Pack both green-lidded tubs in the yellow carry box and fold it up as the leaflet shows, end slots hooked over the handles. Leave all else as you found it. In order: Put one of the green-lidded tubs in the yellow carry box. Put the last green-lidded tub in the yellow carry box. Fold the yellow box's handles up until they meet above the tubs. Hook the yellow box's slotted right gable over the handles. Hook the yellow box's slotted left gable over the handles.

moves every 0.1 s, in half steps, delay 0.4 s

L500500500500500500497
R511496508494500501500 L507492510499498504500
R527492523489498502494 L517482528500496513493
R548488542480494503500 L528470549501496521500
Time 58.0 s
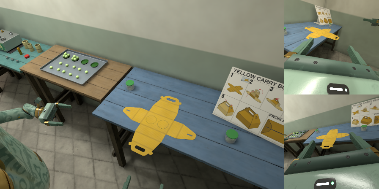C545 R491685328525506597597502474110e419663235 L384708427599507488488502401110e289667387

R566484555471494505497 L537460566500494530488
R574480564468494506500 L544452574499492534500
R575480567466494505496 L545450577499492534496
R577478564466494505500 L540448576499492534500
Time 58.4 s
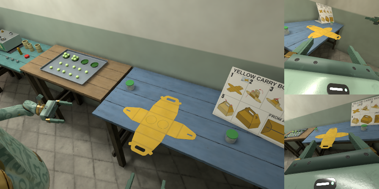C545 R495684331524512596597502476104e424662235 L386706432598514490489502401110e288666389

R580478556466494505500e609438565 L532446570499492534500
R578476552464494505496e578472582 L523442563499492534497e524426581
R577472554462494507500 L512434557501492536500e526434565
R578468552464494505500 L499428544499490537500
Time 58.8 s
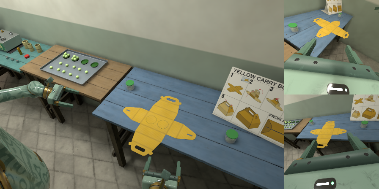C545 R511680346518536591598500481097e457647236 L396695448592538494494499400094e288656409

R575462550462494504500 L480422533499490537500
R570448541464494505500 L467420520499490534500
R559436525466494505500 L458420508499492532500
R546438512473496502497 L462430501499494527500
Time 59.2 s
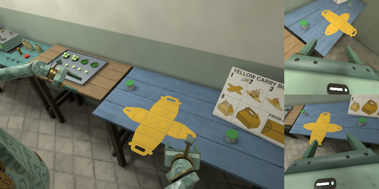C545 R528675358512560579599499486093e477638254 L401682461579561500500499400091e293640427

R531454506482498501500 L473452499498496519500
R518472503489498502500 L486472499500498510500
hold
hold
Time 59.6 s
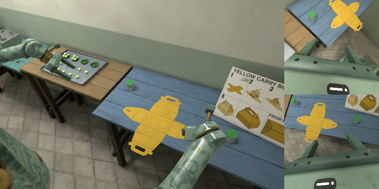C545 R543664365506579561600500491093e488627278 L393664466561579505508500400091e293625435

L500500497
hold
hold
hold
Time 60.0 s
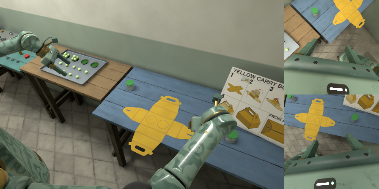C545 R546659366504583556600500492090e490620287 L391659466555583506510501400091e293621436

hold
B502500499
B505500499
B508501499
B510501498
B512501497
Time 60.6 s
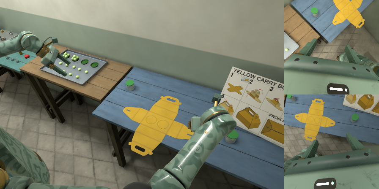C545 R546659366504583556600500492090e490620287 L391659466555583506510500400091e293621436

B514501497
B517502496
B519502496
B520502496
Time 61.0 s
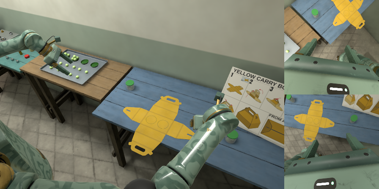C545 R549659368505583556600500491090e492620289 L394659469555583505509500400091e296621439

B522502495
B524502494
B525502494
B526502495
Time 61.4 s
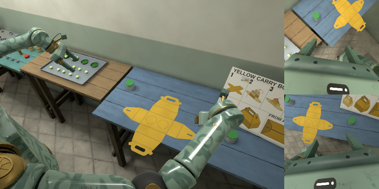C545 R554659372505583556600500490090e496620293 L400659474555583505508500400091e301621445

B527502494
B528502494
B528503494
B529503494
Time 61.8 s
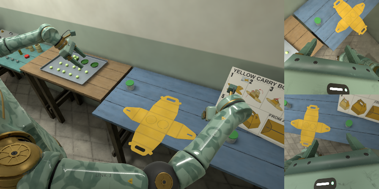C545 R562659377506583556599500488090e503620299 L410659482555583504506500400091e310621454

B529502493
B528502494
B528503494
B528503494
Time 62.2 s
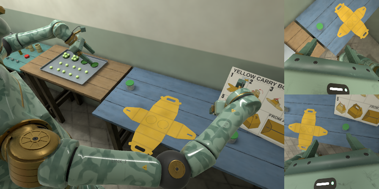C545 R571659383507583556599500486090e510620306 L421659491556583503504500400091e320621465

B527502494
B525502494
B524502495
B523502495
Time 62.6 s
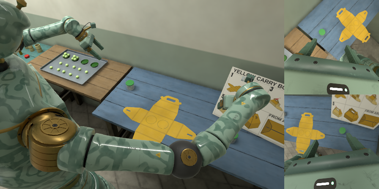C545 R580659388508583555599500485090e518620313 L432659499556583502502500400091e331621475

B522502495
B520502496
B517501496
B515501496
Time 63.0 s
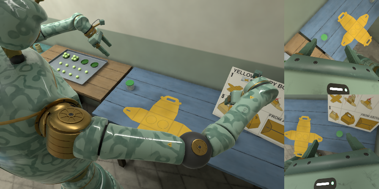C545 R589659393509583555599500483090e525620319 L442659507556583501501500400091e341621485

B513501497
B511501498
B509501498
B507501499
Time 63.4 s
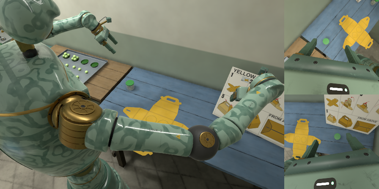C545 R595660397510583555598500482090e531620324 L450660512556583500499500400091e349621492

B504500499
hold
hold
hold
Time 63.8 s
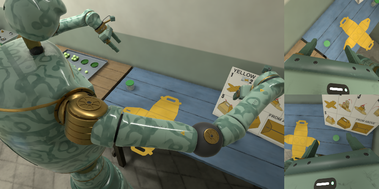C545 R598659399511583555598500481090e534620326 L455659515556583500499500400091e354621496

hold
hold
hold
hold
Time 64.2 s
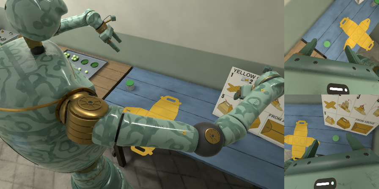C545 R599659399511583555598500481090e534620327 L455659515556583500499500400091e355621497

hold
R500506500e501504498 L500506500e500506500
R500518500e502514497 L500518500e499516502
R500530500e503524495 L500530500e499526502
R500538500e505532496 L500538500e499534502
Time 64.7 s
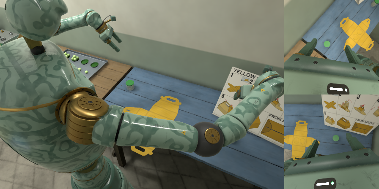C545 R599659399511583555598500481090e534620327 L455659516556583500499500400091e355621497

R500546500e503538495 L500546500e499538502
R498546499e503540495 L500546500e501538503
R498538499e505536496 L498536499e501532503
R500532500e505532496 L498530499e500530504
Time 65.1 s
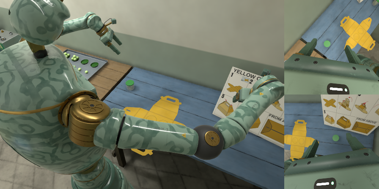C545 R599665399511583555598500481090e535623326 L455665516556583500499500400091e355624497

R500534500e506534494 L498534499e500534504
R501538498e506538494 L500540500e500536504
R501542498e506540494 L500542500e501538505
R499540502e506542494 L500540500e501538505
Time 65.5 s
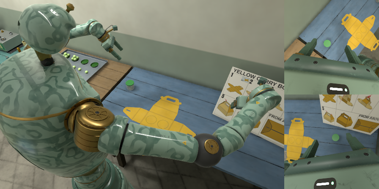C545 R599674399511583555598500481090e536631325 L455674516556583500499500400091e355632497

R498540499e506544494 L498540499499500502500e500538504
R499540497e506540494 L500540500e500536504
R498538499e505538496 L500538500e500534504
R500532500e507534497 L499532497e498530503
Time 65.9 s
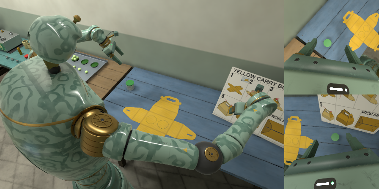C545 R599684399510583555598500481090e537640324 L455683516556583500499500400091e354640498

R500534500e508534495 L499534497e498530503
R498534499e508536495 L500536500e498532503
R498534499e506536494 L499534502e498530503
R500532500e506534494 L498532499e498528503
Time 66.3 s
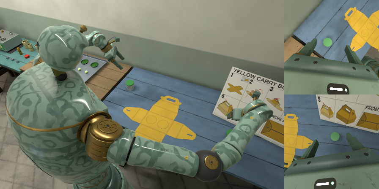C545 R599692399510583555598500481090e538649322 L455692516555584499499500400091e355648499

R498532499e508536495 L499534497e498530503
R498532499e507536492 L500534500e498528503
R500524500e507532492 L500524500501500498500e495524504
R498514499e506524494 L498514499e496518502
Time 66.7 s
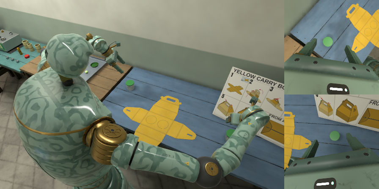C545 R599700399511583555598500481090e539657321 L455700516555584499499500400091e354655500

R498502499
L498498499
hold
hold
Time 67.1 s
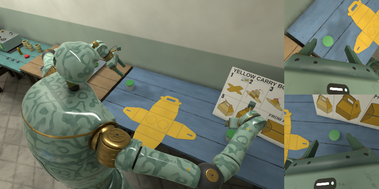C545 R599707399511583555598500481090e541664319 L455706516555583500499500400091e354661501

hold
R502520501 L501520503
R504542505 L503542507
R507562509 L505564510
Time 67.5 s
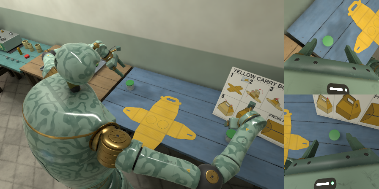C545 R599706399511583555598500481090e541665319 L455706516556583500499501400091e354662501

R509572512501500498497 L509576512500500500497
R508570514 L511570509
R505558515 L513558505500500500497
R505550519 L518552501
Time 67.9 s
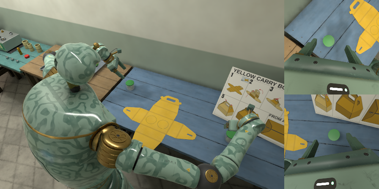C545 R600713400510583555598500481090e541667320 L456713517556583500499501400091e354664501

R504550524 L523552500500500500497
R503550525 L526550499
R503546525498500499493 L527544498
R503538523 L523536497
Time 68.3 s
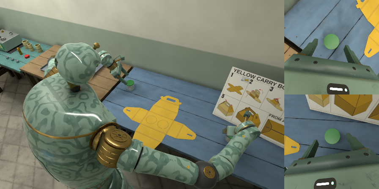C545 R601727403511582555598500481090e540674326 L459727518556583499498500400085e358672500

R504526516500500500500 L516526500
R500512507 L507514500
R499502502 L501502498500500500497
hold
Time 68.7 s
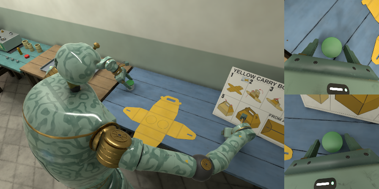C545 R602738409511583555598500481080e540678335 L465738518556583499498500400082e364681500

R500500500500500500474 L500498500500500500476
L500500500
hold
hold
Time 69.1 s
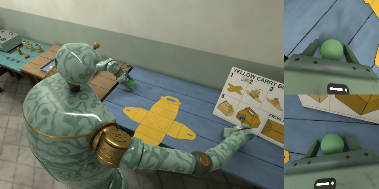C545 R603740411511583555598500481080e539680339 L466741518555583499498500400079e367684499

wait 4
R498496499
hold
hold
hold
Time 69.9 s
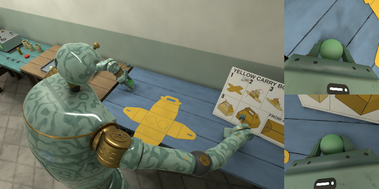C545 R603740411511583555598500481059e539680340 L466741518555583499498500400059e367683499

R500476500 L500476500
R498450499 L499450497
R488426500500498500500 L504424486500502500500
R471418501500492500500 L510418468500506500500
R438440507500482500500 L521442438500514500500
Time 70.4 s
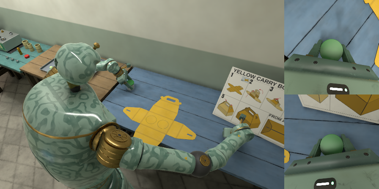C545 R603740411511583555598500481059e539680339 L466741518555583499498500400059e367683499

R409472511500476500500 L530474411500520500500
R397492513502472501500 L536490398500520500500
R392496512501470503500 L537496396498520499500
R390500513499470502500 L536498398498522499500
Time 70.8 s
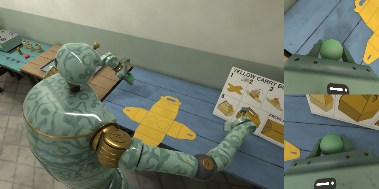C545 R600726411510583555599500483059e541674332 L467726515555583498496500400059e366678502

R390500513500470500500 L534498397500522500500
R391500511502470501500 L534498397500520500500
R391500511501470503500 L534498397500520500500
R391500511499470502500 L533498403500520500500
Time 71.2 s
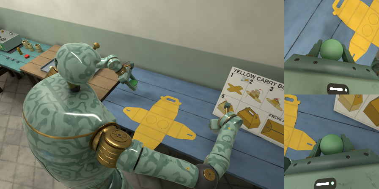C545 R578722414499583556600499503059e540673322 L475723494554583490481500402059e372682502

R392498512500470500500 L529496413498518499500
R398498511500472500500 L520498435498514499500
R410500509501476503500 L513498459500508500500
R433500507501482503500 L507498481500504500500
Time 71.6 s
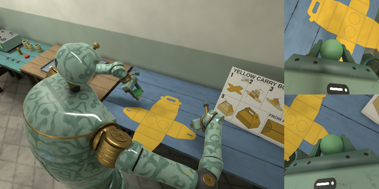C545 R554723416486583554597499525059e538674318 L482723471552583481466500406059e385688501

R456500504500488500500
R477498503500494500500
hold
hold
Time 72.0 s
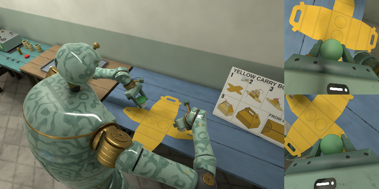C545 R533722419476583550590500544059e538675319 L488723456550583476456500410059e396691499

hold
L512508484
L529520466
R501500498 L542532453
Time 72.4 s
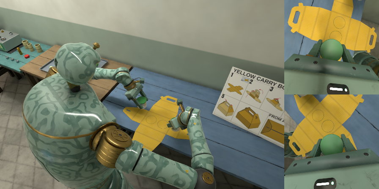C545 R527722419473583549587500549059e538676320 L488723456550583475456500410059e396691499

L548540447
L539548458
L524550475
L509544489
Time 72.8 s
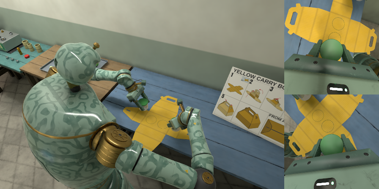C545 R527722419473583549587500549059e538676320 L491725452549583475456500410059e400693497

L502534497501500498516
L501520498
L501506498500500500500
hold
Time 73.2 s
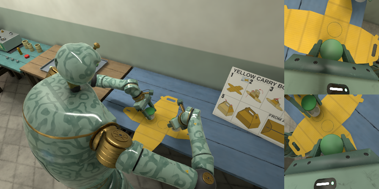C545 R527723419473583549587500549059e538676320 L500735443549583475456500410059e409700490

hold
hold
hold
R486504515 L491478504
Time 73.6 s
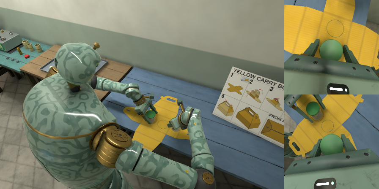C545 R527723419473583549587500549059e538676320 L500740443550583475455500410075e408702488

R474510531 L485454510500500500497
R461516549 L486434524501500505500
R452522560 L493432538503498511490
R450530561 L518462560508494519500e540456522
R454534554 L542496581511492528490e562456509
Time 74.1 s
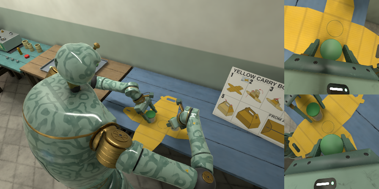C545 R525723421472583549587500549059e538677321 L499737443550583476456500410075e408701489

R469540535 L554512586511492532500
R485542517 L554514586514490532489
R491538507 L554516588514490532500
R495528501500502500516 L553516587514490532492
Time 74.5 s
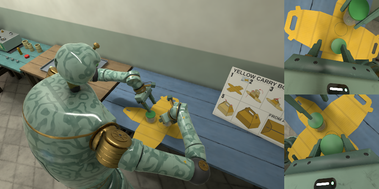C545 R515730434472583549587500549059e538683334 L501727454541589481459499409052e412692495

R498516499 L551516582513492529500
L545512573513492524496
R498500499 L533508555510494518500
R498500499 L521504536507496511500
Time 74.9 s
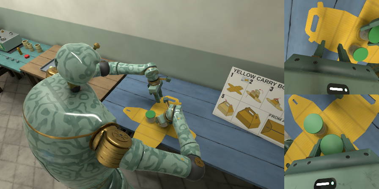C545 R512738438473583549587500549059e535688340 L513731474518598491465498406033e429681493

L510502518
hold
hold
L498500499502500501500
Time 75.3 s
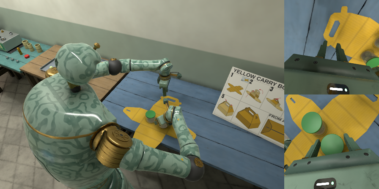C545 R512740438473583549588500548075e534689340 L521733488501600498471499404029e448671482

hold
hold
L500500500
hold
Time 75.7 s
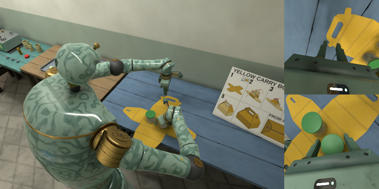C545 R512740438473583549588500548075e534689340 L522733489500600499471500404029e451669478

R502486497
R504466489
R506446478501500503500
R503430467502504508500
R493438456502508515495
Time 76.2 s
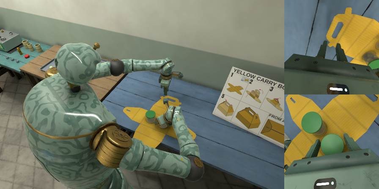C545 R512739438473583549588500548075e534689340 L522733489500600500471500404029e451669478

R479464450503514523500
R468486448503518530496
R465496449504518533500
R464500451505518531496
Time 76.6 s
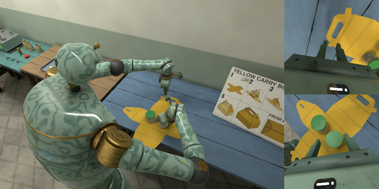C545 R513727432471581551589503546075e537685334 L522733489500600500471500404029e451669478

R464502451505516531500
R466500452505516531497
R466500452505518531500
R466500452503518530496
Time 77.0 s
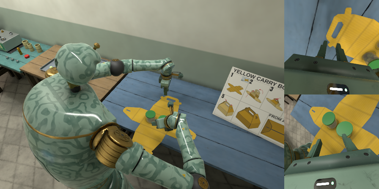C545 R506724421461572557591522534061e534685320 L522733489500600500471500404029e451669478

R467500450503518530500
R467500450504518533496
R467500450505516531500
R466500452505516531496
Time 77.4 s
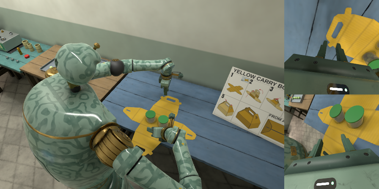C545 R499724410454560565588542523054e528684304 L522733489500600500471500404029e451669478

R466500452505518531500
R467498450505518531496
R470498449504518533500
R470502452504518533497
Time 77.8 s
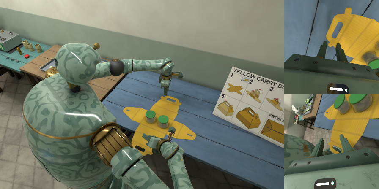C545 R492724399451547573578561513047e522677291 L522733489500600500471500404029e451669478

R469504454505518531500
R474508459505518531497
R477514465505518531500
R482520471504518533500
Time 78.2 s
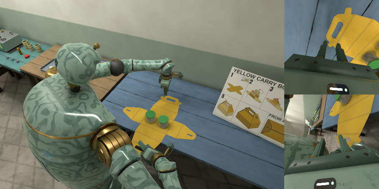C545 R485724388452533581563578505040e516670282 L522733489500600500471500404029e451669478

R487524478504518533500
R494532487503518530500e457540490
R498542496503518530500e456552499
R502548504503518530500e455558506
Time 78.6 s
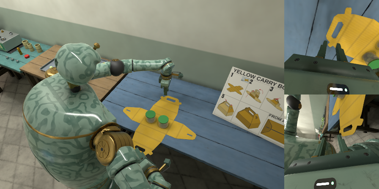C545 R480726380458520589543590500037e508669276 L522733489500600500471500404029e451669478

R505552508505518531500
R505550508504516528500
R505540508501512522500
R502526504499508513500
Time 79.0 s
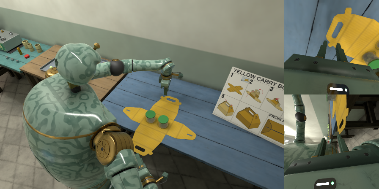C545 R479734378468508594520598499037e498678274 L522733489500600500471500404029e451669478

R502510501
R500502500
hold
hold
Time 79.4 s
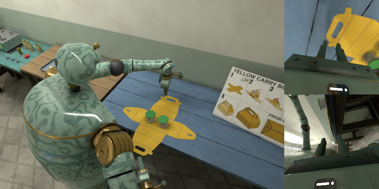C545 R481744380478500597501600500037e489690277 L522733489500600500471500404029e452669478

R508500514500500500494
R518500532500500500488
R526498546
R527498549500500500497
R523500539
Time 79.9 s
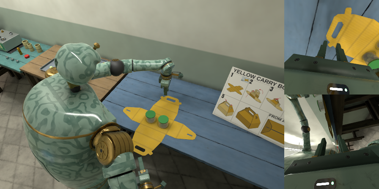C545 R481745380478500598500600500037e488691277 L522733489500600500471500404029e451669478

R515500525
R506498513
hold
hold
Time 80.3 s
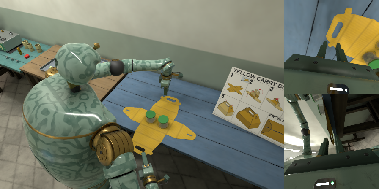C545 R486745389478500598500600500022e491696282 L522733489500600500471500404029e452669478

R500500500500500500478
hold
hold
hold
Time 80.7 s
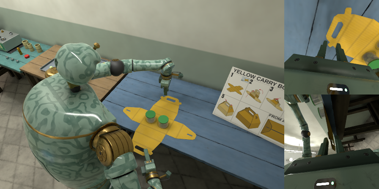C545 R488745392478500598500600500022e492698284 L522733489500600500471500404029e452669478

R502500497
R517500491500492500500
R534500483500484500500
R544500477498480499500
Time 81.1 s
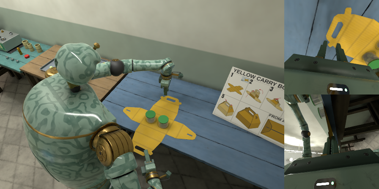C545 R488745392478500598500600500002e492698284 L522733489500600500471500404029e452669478

R545500476498478499500
R537500480500482500500
R527500486500488500500
R514500492500494500500
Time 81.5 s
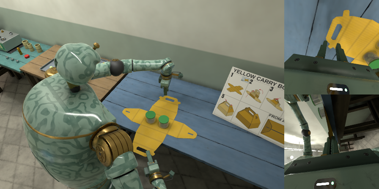C545 R492745391472500596499600500002e497697285 L522733489500600500471500404029e451669478

hold
hold
hold
hold
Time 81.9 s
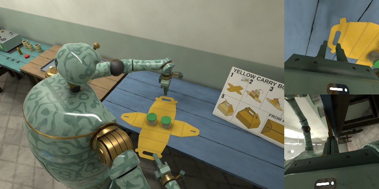C545 R500745386459500591499600500002e506694288 L522733489500600500471500404029e452669478

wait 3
L498516499
L498534499
L498544499
L499544502
L500538500
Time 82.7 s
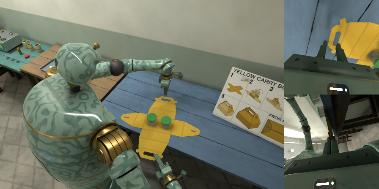C545 R500745386458500591499600500002e506694288 L522733489500600500471500404029e452669478

L500528500
L498514499
L497506501
hold
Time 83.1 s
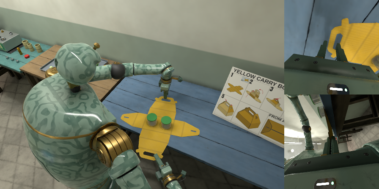C545 R500745386458500591499600500002e506694288 L522742489500600500471500404029e453673474

L497506501500500500471
hold
hold
hold
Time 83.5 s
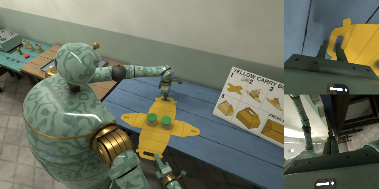C545 R500745386458500591499600500002e506694288 L522745489500600500471500404029e454674471

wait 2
L500490500512500496500
L499472497526500492500
L496458495529500490500e467482555
L495456492532500489500e480462544
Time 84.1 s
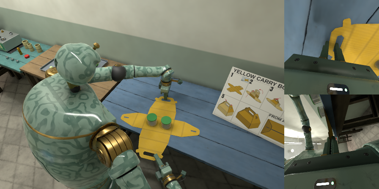C545 R500745386458500591499600500002e506694288 L522745489500600500471500404018e454674472

L495458490534500490500e491454530
R499500502 L496458488533500492500e500448516
L496456484531500491500e510442506
L493456480534500490500e516438496
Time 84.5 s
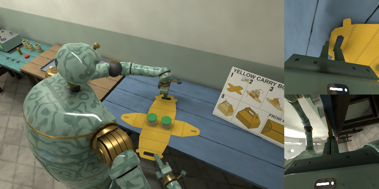C545 R500745386458500591499600500002e506694288 L522739489506598520472521406018e448673480

L492454474534500490500e525432482
L491454472534500490500e526430472
L491454469533500492500e533434457
L491456464533500492500e533444450
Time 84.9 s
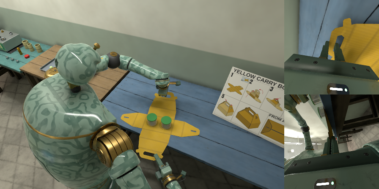C545 R500745386458500591499600500002e506694288 L521730486514588546475548416018e448661485

L490458462534500490500e533458445
L490464462533500492500
L491470464527500493500
L493478473517500494500
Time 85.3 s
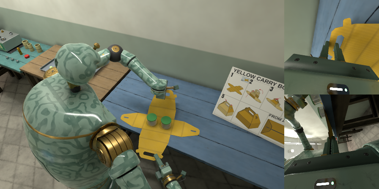C545 R500745386458500591499600500002e506694288 L519720481521571568480571432018e454647479

L501498494497500501500
L508516514477500507500
L509526524467500508500
L510530527464500509500
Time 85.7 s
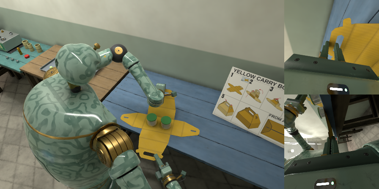C545 R500745386458500591499600500002e506694288 L517712474525551582485586451018e460639467

L509534524463500511500
L510534522463500511512
L508530519464500509500
L505518515468500507505
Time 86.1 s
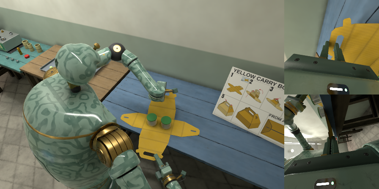C545 R500745386458500591499600500002e506694288 L518716478522565573481576438018e458641472

L499500497467500501500
L498484485464498495500
L492482486463496492500
L487490495463496492500
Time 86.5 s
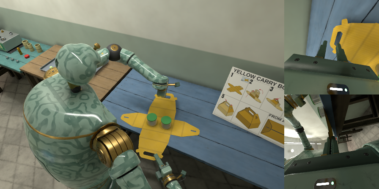C545 R500745386458500591499600500002e506694288 L520723483516584552476555420036e452647482

L483500506463498492500
L479508515463498492500
L480510518463496492500
L480512518463496492500
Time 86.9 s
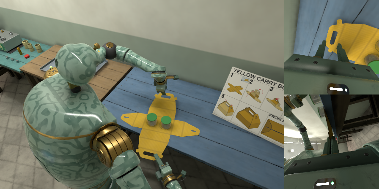C545 R500745386458500591499600500002e506694288 L519721480518594528479532408036e445649489

L478512517465498493500
L478510517465498493500
L478508517463496492500
L477508519463496492500
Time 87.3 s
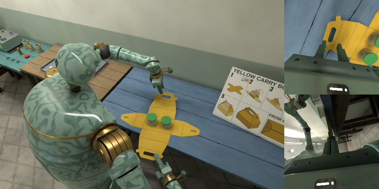C545 R500745386458500591499600500002e506694288 L515722483524597501482505402036e434655498

L479508520463498492500
L480508518463498492500
L481508516464496490500
L483510518464496490500
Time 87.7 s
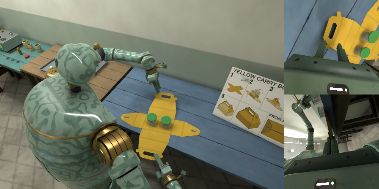C545 R500745386458500591499600500002e506694288 L510725487530592475484479404036e423662503

L487514513463496492500
L494518510465496493500
L499524506465498493500
L502526504465498493500
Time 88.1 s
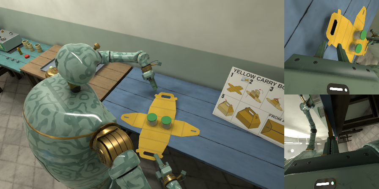C545 R500745386458500591499600500002e506694288 L506727491537579451484454413036e416670504

L503522502469498493500
L502518501478498494500
L501510503490498497500
hold
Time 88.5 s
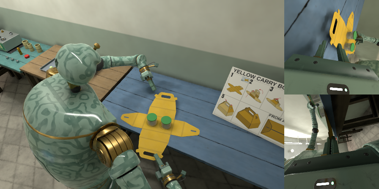C545 R500745386458500591499600500002e506694288 L504731493542561432483432429036e418677501

L500500500500500500500
hold
hold
L511502486500500500503
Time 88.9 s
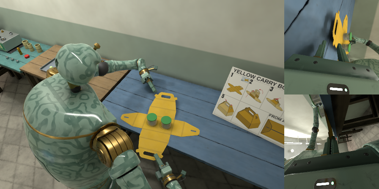C545 R500745386458500591499600500002e506694288 L505734494545549425481424438036e425682496

L526504469500500500508
L537506454
L540508452
L533506461
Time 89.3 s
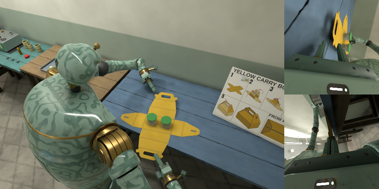C545 R500745386458500591499600500002e506694288 L505735494545549425481423438038e426682495

L523500474500500500490
L510482483499500502500
L500464488497500501491
L493458491497500501500
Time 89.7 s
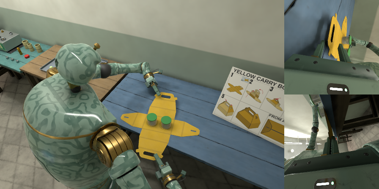C545 R500745386458500591499600500002e506694288 L513736484544549425481423439044e429684492

L495466492497500501476
L500486500495500501500
L503506511495500501500
hold
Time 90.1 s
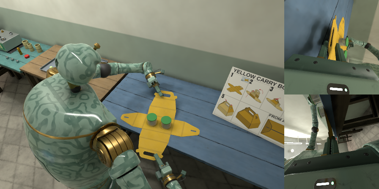C545 R500745386458500591499600500002e506694288 L515732480544548424481422440024e429683493

L500502504
L499500502
hold
L499498502
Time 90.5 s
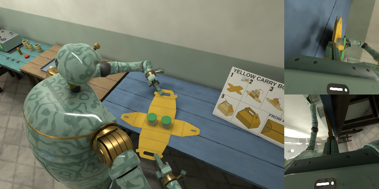C545 R500745386458500591499600500002e506694288 L515730481543546423482420442002e429682493

L497488493511500497500
L495476485523500493500
L491468480529500490500
L491466476531500491500
L490468473531500491500
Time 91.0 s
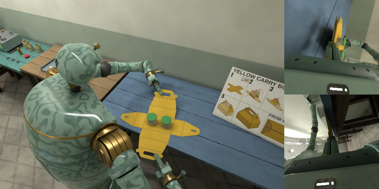C545 R500745386458500591499600500002e506694288 L515730481543547423482421441002e430682493

L490470471532502489500
L489472468534502490500
L488476465533502492500
L486478457531502491500
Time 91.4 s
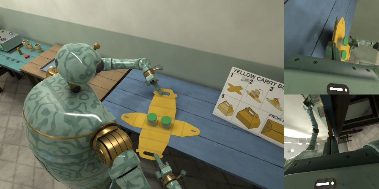C545 R500745386458500591499600500002e506694288 L514723476548560436478437425002e418679500

L482480448531502491500
L480484437530502492500
L478486431530502492500
L477494426527502493500
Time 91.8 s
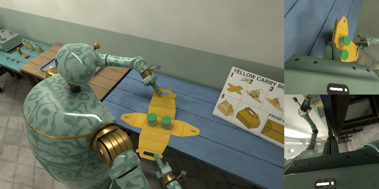C545 R500745386458500591499600500002e506694288 L512717470553570453474461412002e411673505

L476504420524502496500
L476516420518502497500
L478524431513502498500
L487536460
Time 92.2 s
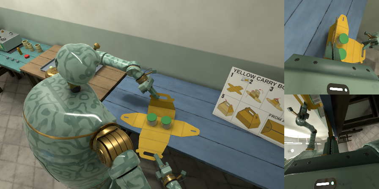C545 R500745386458500591499600500002e506694288 L508713457559575471472486405002e411667507

L496542491498502503500
L504532516490500505500
L509516528486500508500
L508496533480500509500
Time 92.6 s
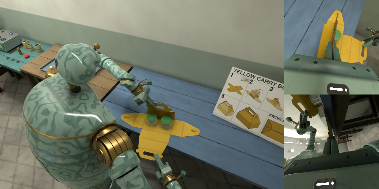C545 R500745386458500591499600500002e506694288 L503715441562576480471499404002e418669504

L509482536476500509500
L510476541472500511500
L514478546469500512500
L515484549468500511500
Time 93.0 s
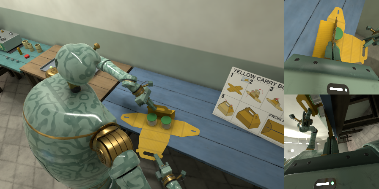C545 R500745386458500591499600500002e506694288 L504720444560576474470490405002e415672504

L516490551469500509500
L512494542473498507500
L509496528481498505524
L505498515490498501500
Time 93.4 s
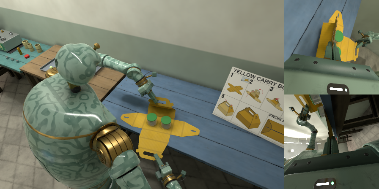C545 R500745386458500591499600500002e506694288 L507716454554573457472467410002e411670506

hold
hold
L497498501500500500516
L481490512
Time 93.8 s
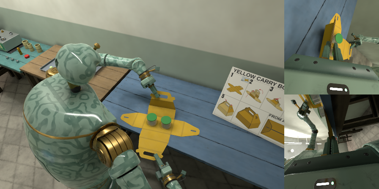C545 R500745386458500591499600500002e506694288 L509715462550567445475450417025e411672505

L461482523502500501507
L433488525505498503500
L415504517507498504492
L418530488512496507500
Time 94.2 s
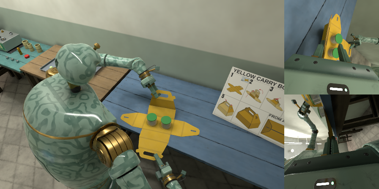C545 R500745386458500591499600500002e506694288 L509714463550566444475449418042e410672505

L432552457514494511493
L450562432513496513500
L461562421513496510495
L468562418513494510500
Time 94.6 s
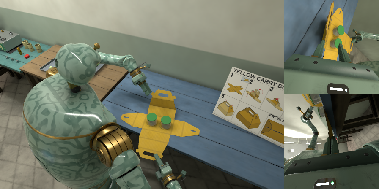C545 R500745386458500591499600500002e506694288 L494714467550570448478453415041e397669509

L470560426513494510500
L480558448509496508500
L489554472505498503500
L496546488
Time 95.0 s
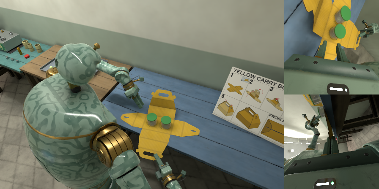C545 R500745386458500591499600500002e506694288 L483727452546578458485461409031e394672508

L499534497e504510493
L498518499e504502498
L497508501
hold
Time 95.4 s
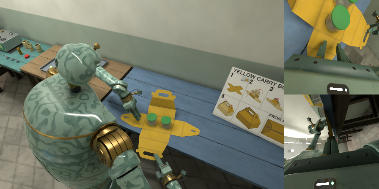C545 R500745386458500591499600500002e506694288 L479740442543583464489465407031e399680505

hold
R501488503487500502500
R502478504475500506500
R501470505469500509500
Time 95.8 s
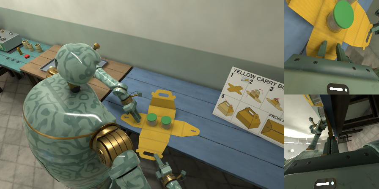C545 R500745386458500591500600500002e506694288 L479742442544582464488466407030e399681504

R502468508466500510500
R501466510466498510500
R503466511466498510500
R501468514466498510500
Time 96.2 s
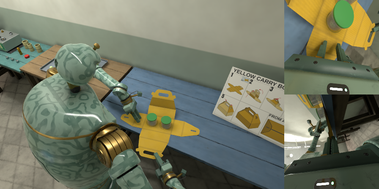C545 R501742386458510590496599488002e508689286 L479742442544582465488466407030e399681504

R501468517466498510500
R502468520467498513500
R504468521467498513500
R503468523466500510500
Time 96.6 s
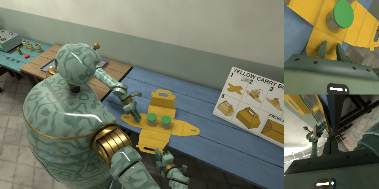C545 R501735388457530585488592462002e516676285 L479742442544583465488466407030e399681504

R503468525465500512500
R506470529465500512500
R507472532465500512500
R508474533465500512500
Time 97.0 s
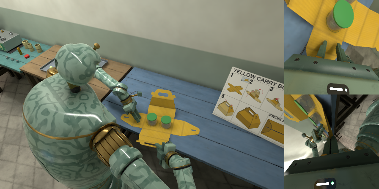C545 R502728391453547575481577439002e522667287 L479742442544583465489466407031e399681504

R509474536465500512500
R510474541465500512500
R513476548467500513500
R516478559467500513500
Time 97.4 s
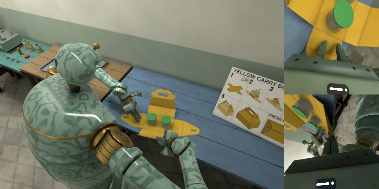C545 R503722396449562560476557421002e527667293 L479742442544583465488466407031e399681504

R520480568468500511500
R522486576468502511500
R525494583471502510500
R526506585477502507500
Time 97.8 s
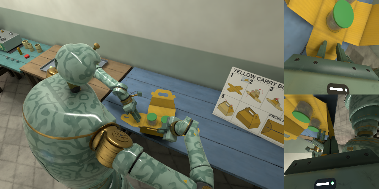C545 R506716405443571542472531409002e535672307 L479742442544583465488466407031e399681504

R524518580484502504500
R515532549
R506540517501502498500
R499532490510502495500
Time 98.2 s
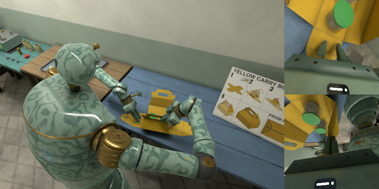C545 R511713421437574524471507404002e542673333 L479742442544583465488466407031e399681504

R494516475515502495500 L499504497
R495506481509502496500 L501484498
L502458504496502502521
L511438528489506503500
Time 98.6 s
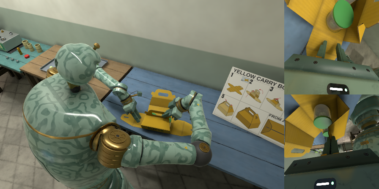C545 R514720429436574521471502404002e541675347 L479742442544583465488466407031e399681504

L520430549482508503540
L527430563475512503526
L531434570472514504529
L538434569470512503500
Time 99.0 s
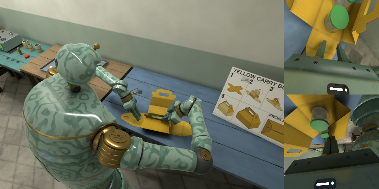C545 R513721426438574526470508405002e541677340 L480736443542582462488464407050e399679505

L546438560471512501506
L566458530481510500500
L589482500490506501500
L596498480496502500500
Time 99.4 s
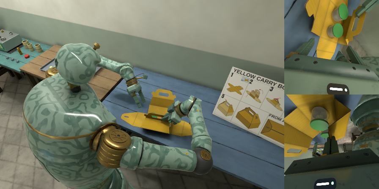C545 R513721426438574526471508405002e541677340 L486722458536575444482447417104e397669509

L585508474
L562508479
L539506486
L517504494
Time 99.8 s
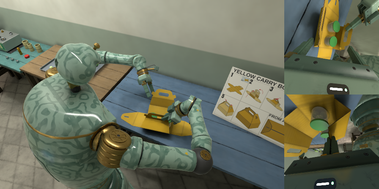C545 R513721426438574525471508405002e541677340 L502714463531567432477436426110e410669506

L505502499
hold
hold
L495490492505502499500
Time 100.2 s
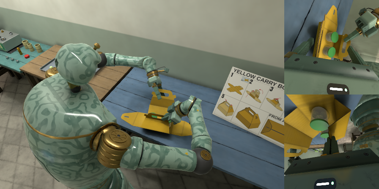C545 R513721426438574526471508405002e541677341 L514715459532566432477436427110e424670501

L491482483508502498500
L487480471512502496500
L486484461517500494500
L486492454523500493500
L483500450528500491500
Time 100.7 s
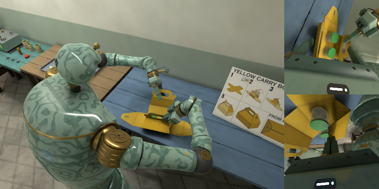C545 R513721426438574525471508405002e541677340 L514715458532568434477438425110e425670501

L483502450531500491500
L484504453531500491496
L487508460531500491500
L489510468531500491489
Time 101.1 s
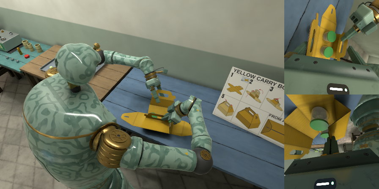C545 R513721426438574526470508405002e541677340 L512712450535574443474449418110e423665502

L493514480531500491500
L496514488531500491495
L498512496526500492500
L499510497517500494471
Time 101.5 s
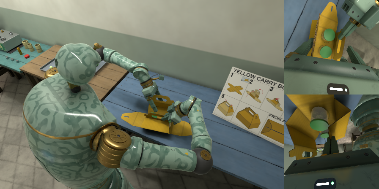C545 R513721426438574526470508405002e541677340 L508713440541583462471473408106e427659502

R501492505497500501500 L500508500
R499482509492498502500 L500510507504500500490
R500476512489498503500 L500510507502500501490
R501472510491500504500 L500508507500498500485
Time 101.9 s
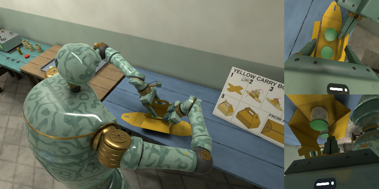C545 R513721426438574526470508405002e541677341 L507716438547586481470496405091e432655499

R500474507495500501500
R499480502498498499514
R499488502500498500500
L501502503
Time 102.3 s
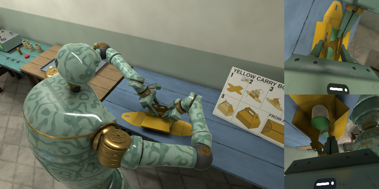C545 R513718428437574522470502405002e541675345 L507717437548587484469500405053e433655498

hold
R501496498
R513480494
R531464488
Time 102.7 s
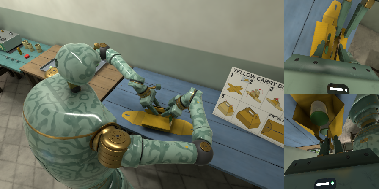C545 R514715430437575520470500405016e542673347 L507718438548586484470500405042e433655499

R549458476505500496497
R561460464511500490494
R562478451517500483500
R560500443523500477500 L498500499500500500490
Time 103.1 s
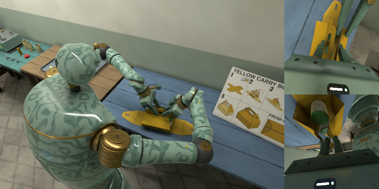C545 R515713429436575520470500405016e542672347 L508718438548586485470500405042e433655499

R559510440524500475500 L499504497500500500490
R558512442525500473496 L498510496500500500490
R555516447525500473500 L498512496500500500490
R553522455524500475495 L498510496502500501490
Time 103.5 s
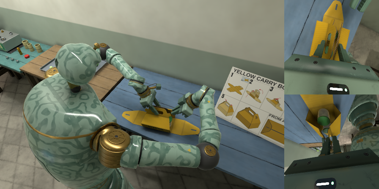C545 R527705422442577526471510405010e544666337 L508718438548586485470500405042e433655499

R553530466524500475500 L499506497502500501490
R549540476525500473500 L498504499500500500490
R548550487525502473500 L498500499500500500493
R546556497525502473500 L498496499500500500493
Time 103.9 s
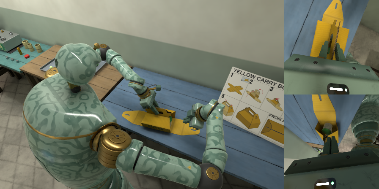C545 R540708409458581542475534409002e541665318 L507720437548586484470500405023e433657498

R544564505524502475500 L499482502499502497495
R542570511526500476500 L499464506497502493500
R538568514527500474500 L502452515496506491500e477472514
R537566513524502475500 L510448522498510492500e476468516
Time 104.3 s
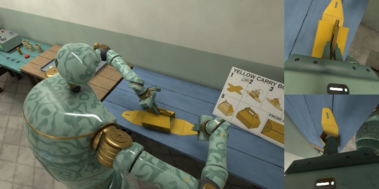C545 R552717404474578557483555418000e536667307 L507720437548587485470500405005e434657498

R531552507519502481500 L512456523499510495500
R520536505513502487500 L510472518498510496500
R510518503 L505486510
L501494503
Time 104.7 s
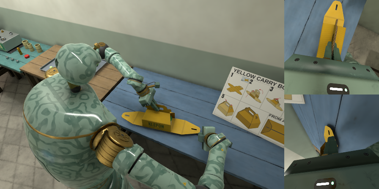C545 R561732406488569572496572431000e533675306 L507714439551584482467500405004e431653500

hold
hold
R491500515
R481500531
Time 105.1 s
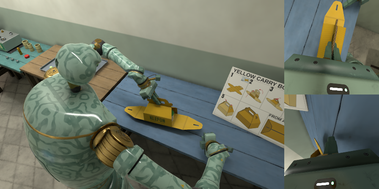C545 R566740407496562578503579438000e531682307 L509708443551583478461499408004e427650502

R477502542
R477502542501500498500
R479502534e508502521
R486498524 L498500499
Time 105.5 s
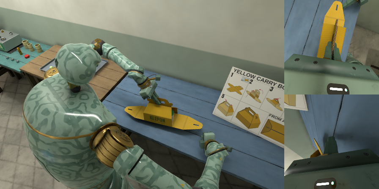C545 R565741409496562578503578438000e531682308 L510708443552583478461500408004e427650502

R481482516 L501514498501500503500
R477462512 L504530498504500505500
R473452510 L505542496503500507500
R471450510 L505546496502500508500
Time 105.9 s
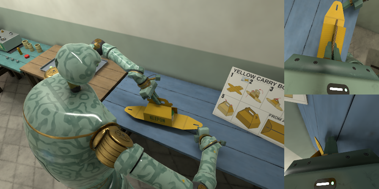C545 R561741417496562579503579438000e532683313 L509708443552583478461500408004e427650502

R463452515 L502540497
R460460516 L501528498502500504500
R455466520 L500516500502500501500
R450474521 L498506499
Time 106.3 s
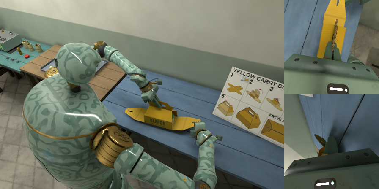C545 R555733420497562579503579438000e534680312 L511715442548585479461500408004e430653501

R439478524
R433482525502500501500
R444488523
R459492518
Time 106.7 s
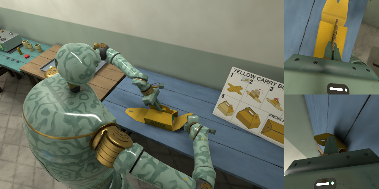C545 R546725424497562578503579438000e535677311 L511720442546586481461500408004e432656499

R478496510
hold
R498498499
hold
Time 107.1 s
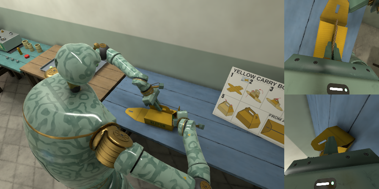C545 R534722429497562579503579439000e535679314 L511720442546586481461500408004e432656499

hold
L502498504
L504492509
L504492509
L501496505
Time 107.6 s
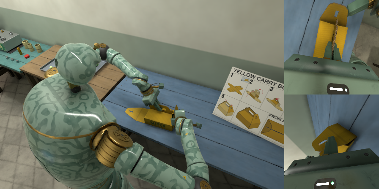C545 R532722430496562579503579439000e535680314 L511720442546586480461500408004e432656499

hold
hold
R488500509 L500500500
R476500516
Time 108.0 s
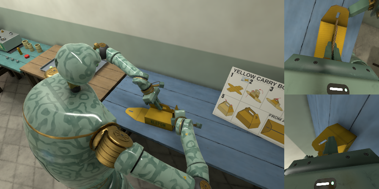C545 R532722430496561579503579439000e535680314 L511719443546586480461500408004e432655499

R474498520e502508520
R478498517 L500500500
R485498510
hold
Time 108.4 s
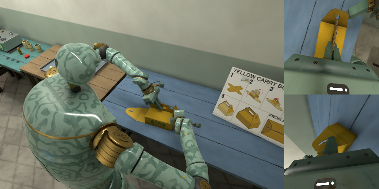C545 R530722431496561579503579439000e535681315 L512719443546586480461500408004e432655499

hold
R505488496 L504500498500500500521
R521470489498498503510 L501498498
R533454487491500507507 L488484504
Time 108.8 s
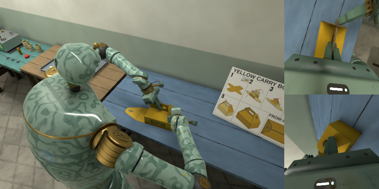C545 R528721433498561579503579439000e535682318 L511719443546586480461500408004e431655499

R528446491487502511509 L469464512
R511454502479506515500 L450452528495496501500
R495464513472506520514 L440454541488492504493
R487470518471506522500 L444474550480486507500
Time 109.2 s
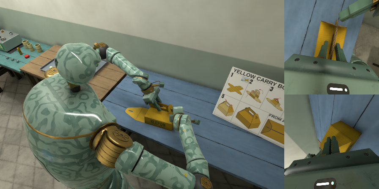C545 R531717432496563578502578437010e536680317 L511719443546586480461500408025e432655499

R488472516472506520508 L453496556473482510489
R486470515472508520500 L456506558471482510500
R484472516471508522505 L459508557471482510496e425514516
R480480514469506521500 L459508557472480509500
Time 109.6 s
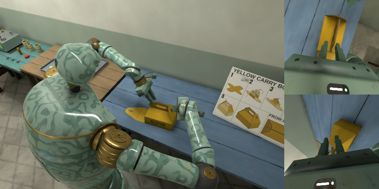C545 R533707433490574566490565425021e540673323 L500709451546586477465494406018e420650505

R478486513470506519500 L459508557472480509500
R472498511472506520500 L460508555472480509500
R465508507472506520500 L464508553472482509493
R464514506472506520500 L472506544477486507500
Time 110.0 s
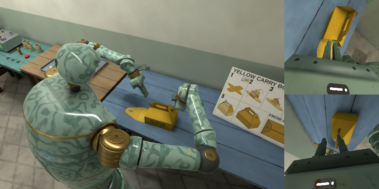C545 R529702436480585549476544413034e543667336 L491711463544583465481470406008e403654510

R463514508472506520500 L480504530485490505500
R468514507476506516500 L489502514493496503500
R477510503483506513500
R487504499 L499500497500500500500
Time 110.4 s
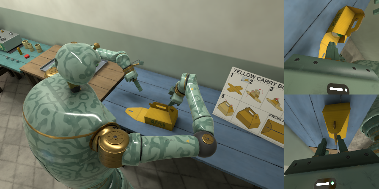C545 R523702439468590530467519408034e544663349 L483713475545577454496450413000e389658511

hold
R498500499
R500500500500500500500
L500498500
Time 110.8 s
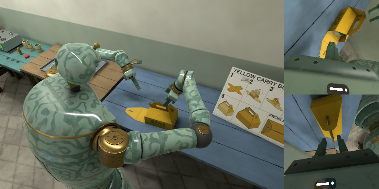C545 R517704440458589517462500407034e542663358 L481713478545575451500446416000e385659511

R498502499500500500497 L497500501500498500500
R491514504 L485506505496494502500
R481528508500500500496 L472514511490490505500
R477540512 L461522519484486507500
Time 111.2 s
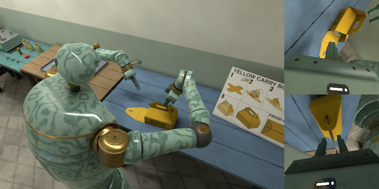C545 R517705440458589517462500407034e542663359 L481713478545575451500446416000e385659511

R474544512500502500500 L453528523481482508500
R478536510 L451528524481480508500
R485524505500502500473 L451530524481480508500
R493512503 L457534521481480508500
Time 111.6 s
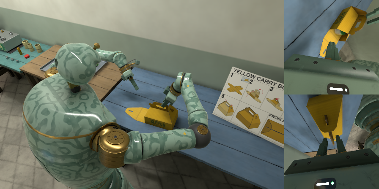C545 R514709441458589517462500407027e541665360 L477715480545574450506441419000e382659510

L466540517480480509500
L477546512480480509500
R498500499 L486552508481480508500
R502480497502500504500 L492556505481480508500
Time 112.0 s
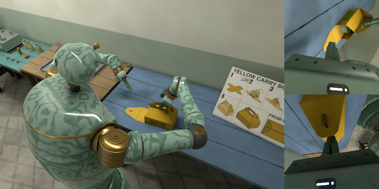C545 R510716443458589518461500408003e540670362 L466722485549569447521431431000e371661508

R508456498505504508500 L499554502483482509500
R520448510505514508500 L501542498487486506500
R526458523503522507500 L499528497492490505500
R525476529502524504500 L498514499
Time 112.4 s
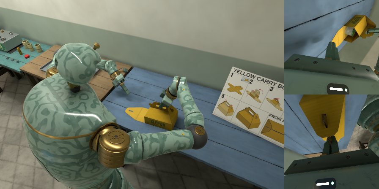C545 R510716443458589518461500408003e540670362 L461733488553564445536424446000e368665506

R521492527502522501500 L499504502500498500500
R512498514500514500500
hold
hold
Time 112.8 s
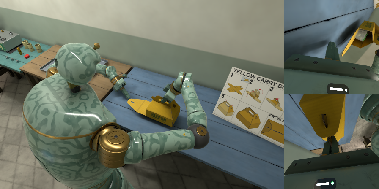C545 R515706446456586525450500413003e541668361 L461741488556562444544421457000e370670506

R498498499
hold
hold
L499498497
L499496497
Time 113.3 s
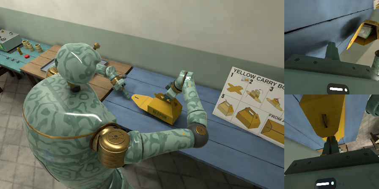C545 R517706449458586529443500418003e540668362 L461742488556562445544421457000e370670506

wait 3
L514502492e516498505
L528502484
L538502479
L540504475
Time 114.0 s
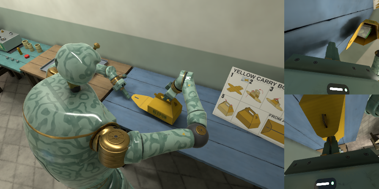C545 R517706449458586529443500418003e540668362 L461741488556562445544421457000e370670506

R498498499502500501500 L533502480
R498500499 L523498486
R497512501498500499500 L520482486
R495524501496500495500 L521464485
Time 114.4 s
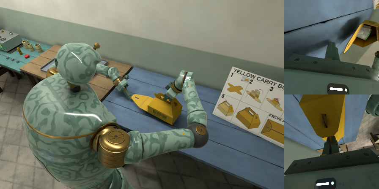C545 R517706449458586529443500418003e540668362 L467742485556562445544421457000e374671507

R493532503497500493500 L520452486
R493534503497500493500 L521448485
R495530501496500495500 L523450481
R495522501498500496500 L528456477
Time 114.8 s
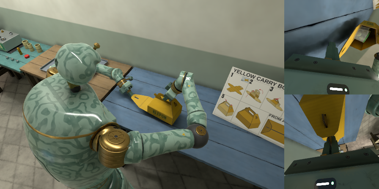C545 R517707449458586529443500418003e540668362 L473741481556562445544421457000e379672507

R497510501 L541460471
R498502499498500499500 L556466461
L564476455
L564486455
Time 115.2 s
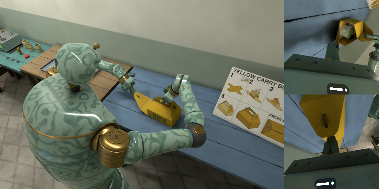C545 R516715450462589526443500418003e539671364 L478730478556562445544421457000e381667509

L549494464
L534498474
L526500480
L524502484
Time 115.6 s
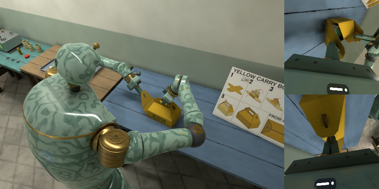C545 R515716450463589526443500418003e538671364 L490723470556562445544421457000e391665510

L521502485
L517500487
L511498490
R497502501 Le510498499
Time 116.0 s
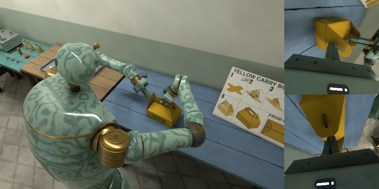C545 R515716450463589526443500418003e538671364 L499723464556562445544421457000e401666509

hold
hold
L494486506498502499510
R495502501500500500527 L484474516498502499517
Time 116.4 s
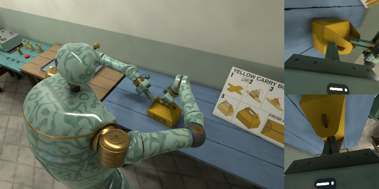C545 R516716450463589526443500418003e539671364 L502724461556562445545422457000e404666508

L468464530
R499502497498500499527 L459452538499500497510
R506480494 L459456538
R516460489501500498504 L464462532500500500504
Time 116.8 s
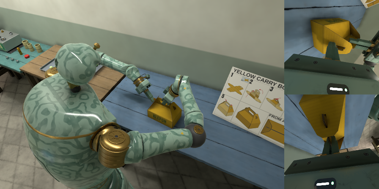C545 R516716450463589526443500418003e539671364 L502722462556562445544422457001e404665509

R526440483 L474470524
R531424479500500500503 L484480516
R529424478 L491492507
R527432479
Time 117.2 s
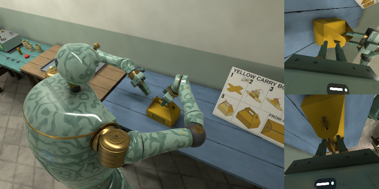C545 R516715450463589525443499418032e539670364 L494714470556561445544421457026e394661510

R521448485
R513466489
R506484494
R501494498
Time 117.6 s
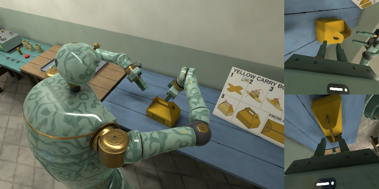C545 R522700446463589526443500418039e542662360 L490709473556561445544421457030e389659511

hold
hold
hold
hold
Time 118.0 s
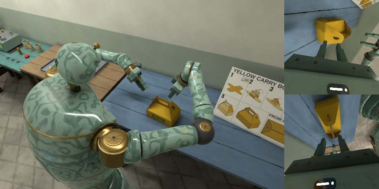C545 R526692443463589526443500418039e543657358 L490710473556562445544421457030e389659511

hold
hold
hold
hold
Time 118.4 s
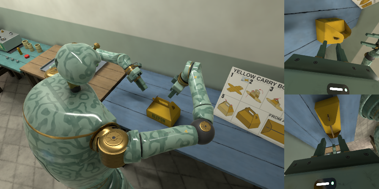C545 R526692443463589526443500418039e543657358 L490710473556562445544421457030e389659511

hold
hold
hold
hold
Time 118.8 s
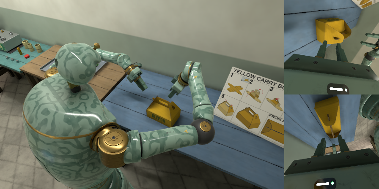C545 R526692443463589526443500418039e543657358 L490710473556562445544421457030e389659511

done
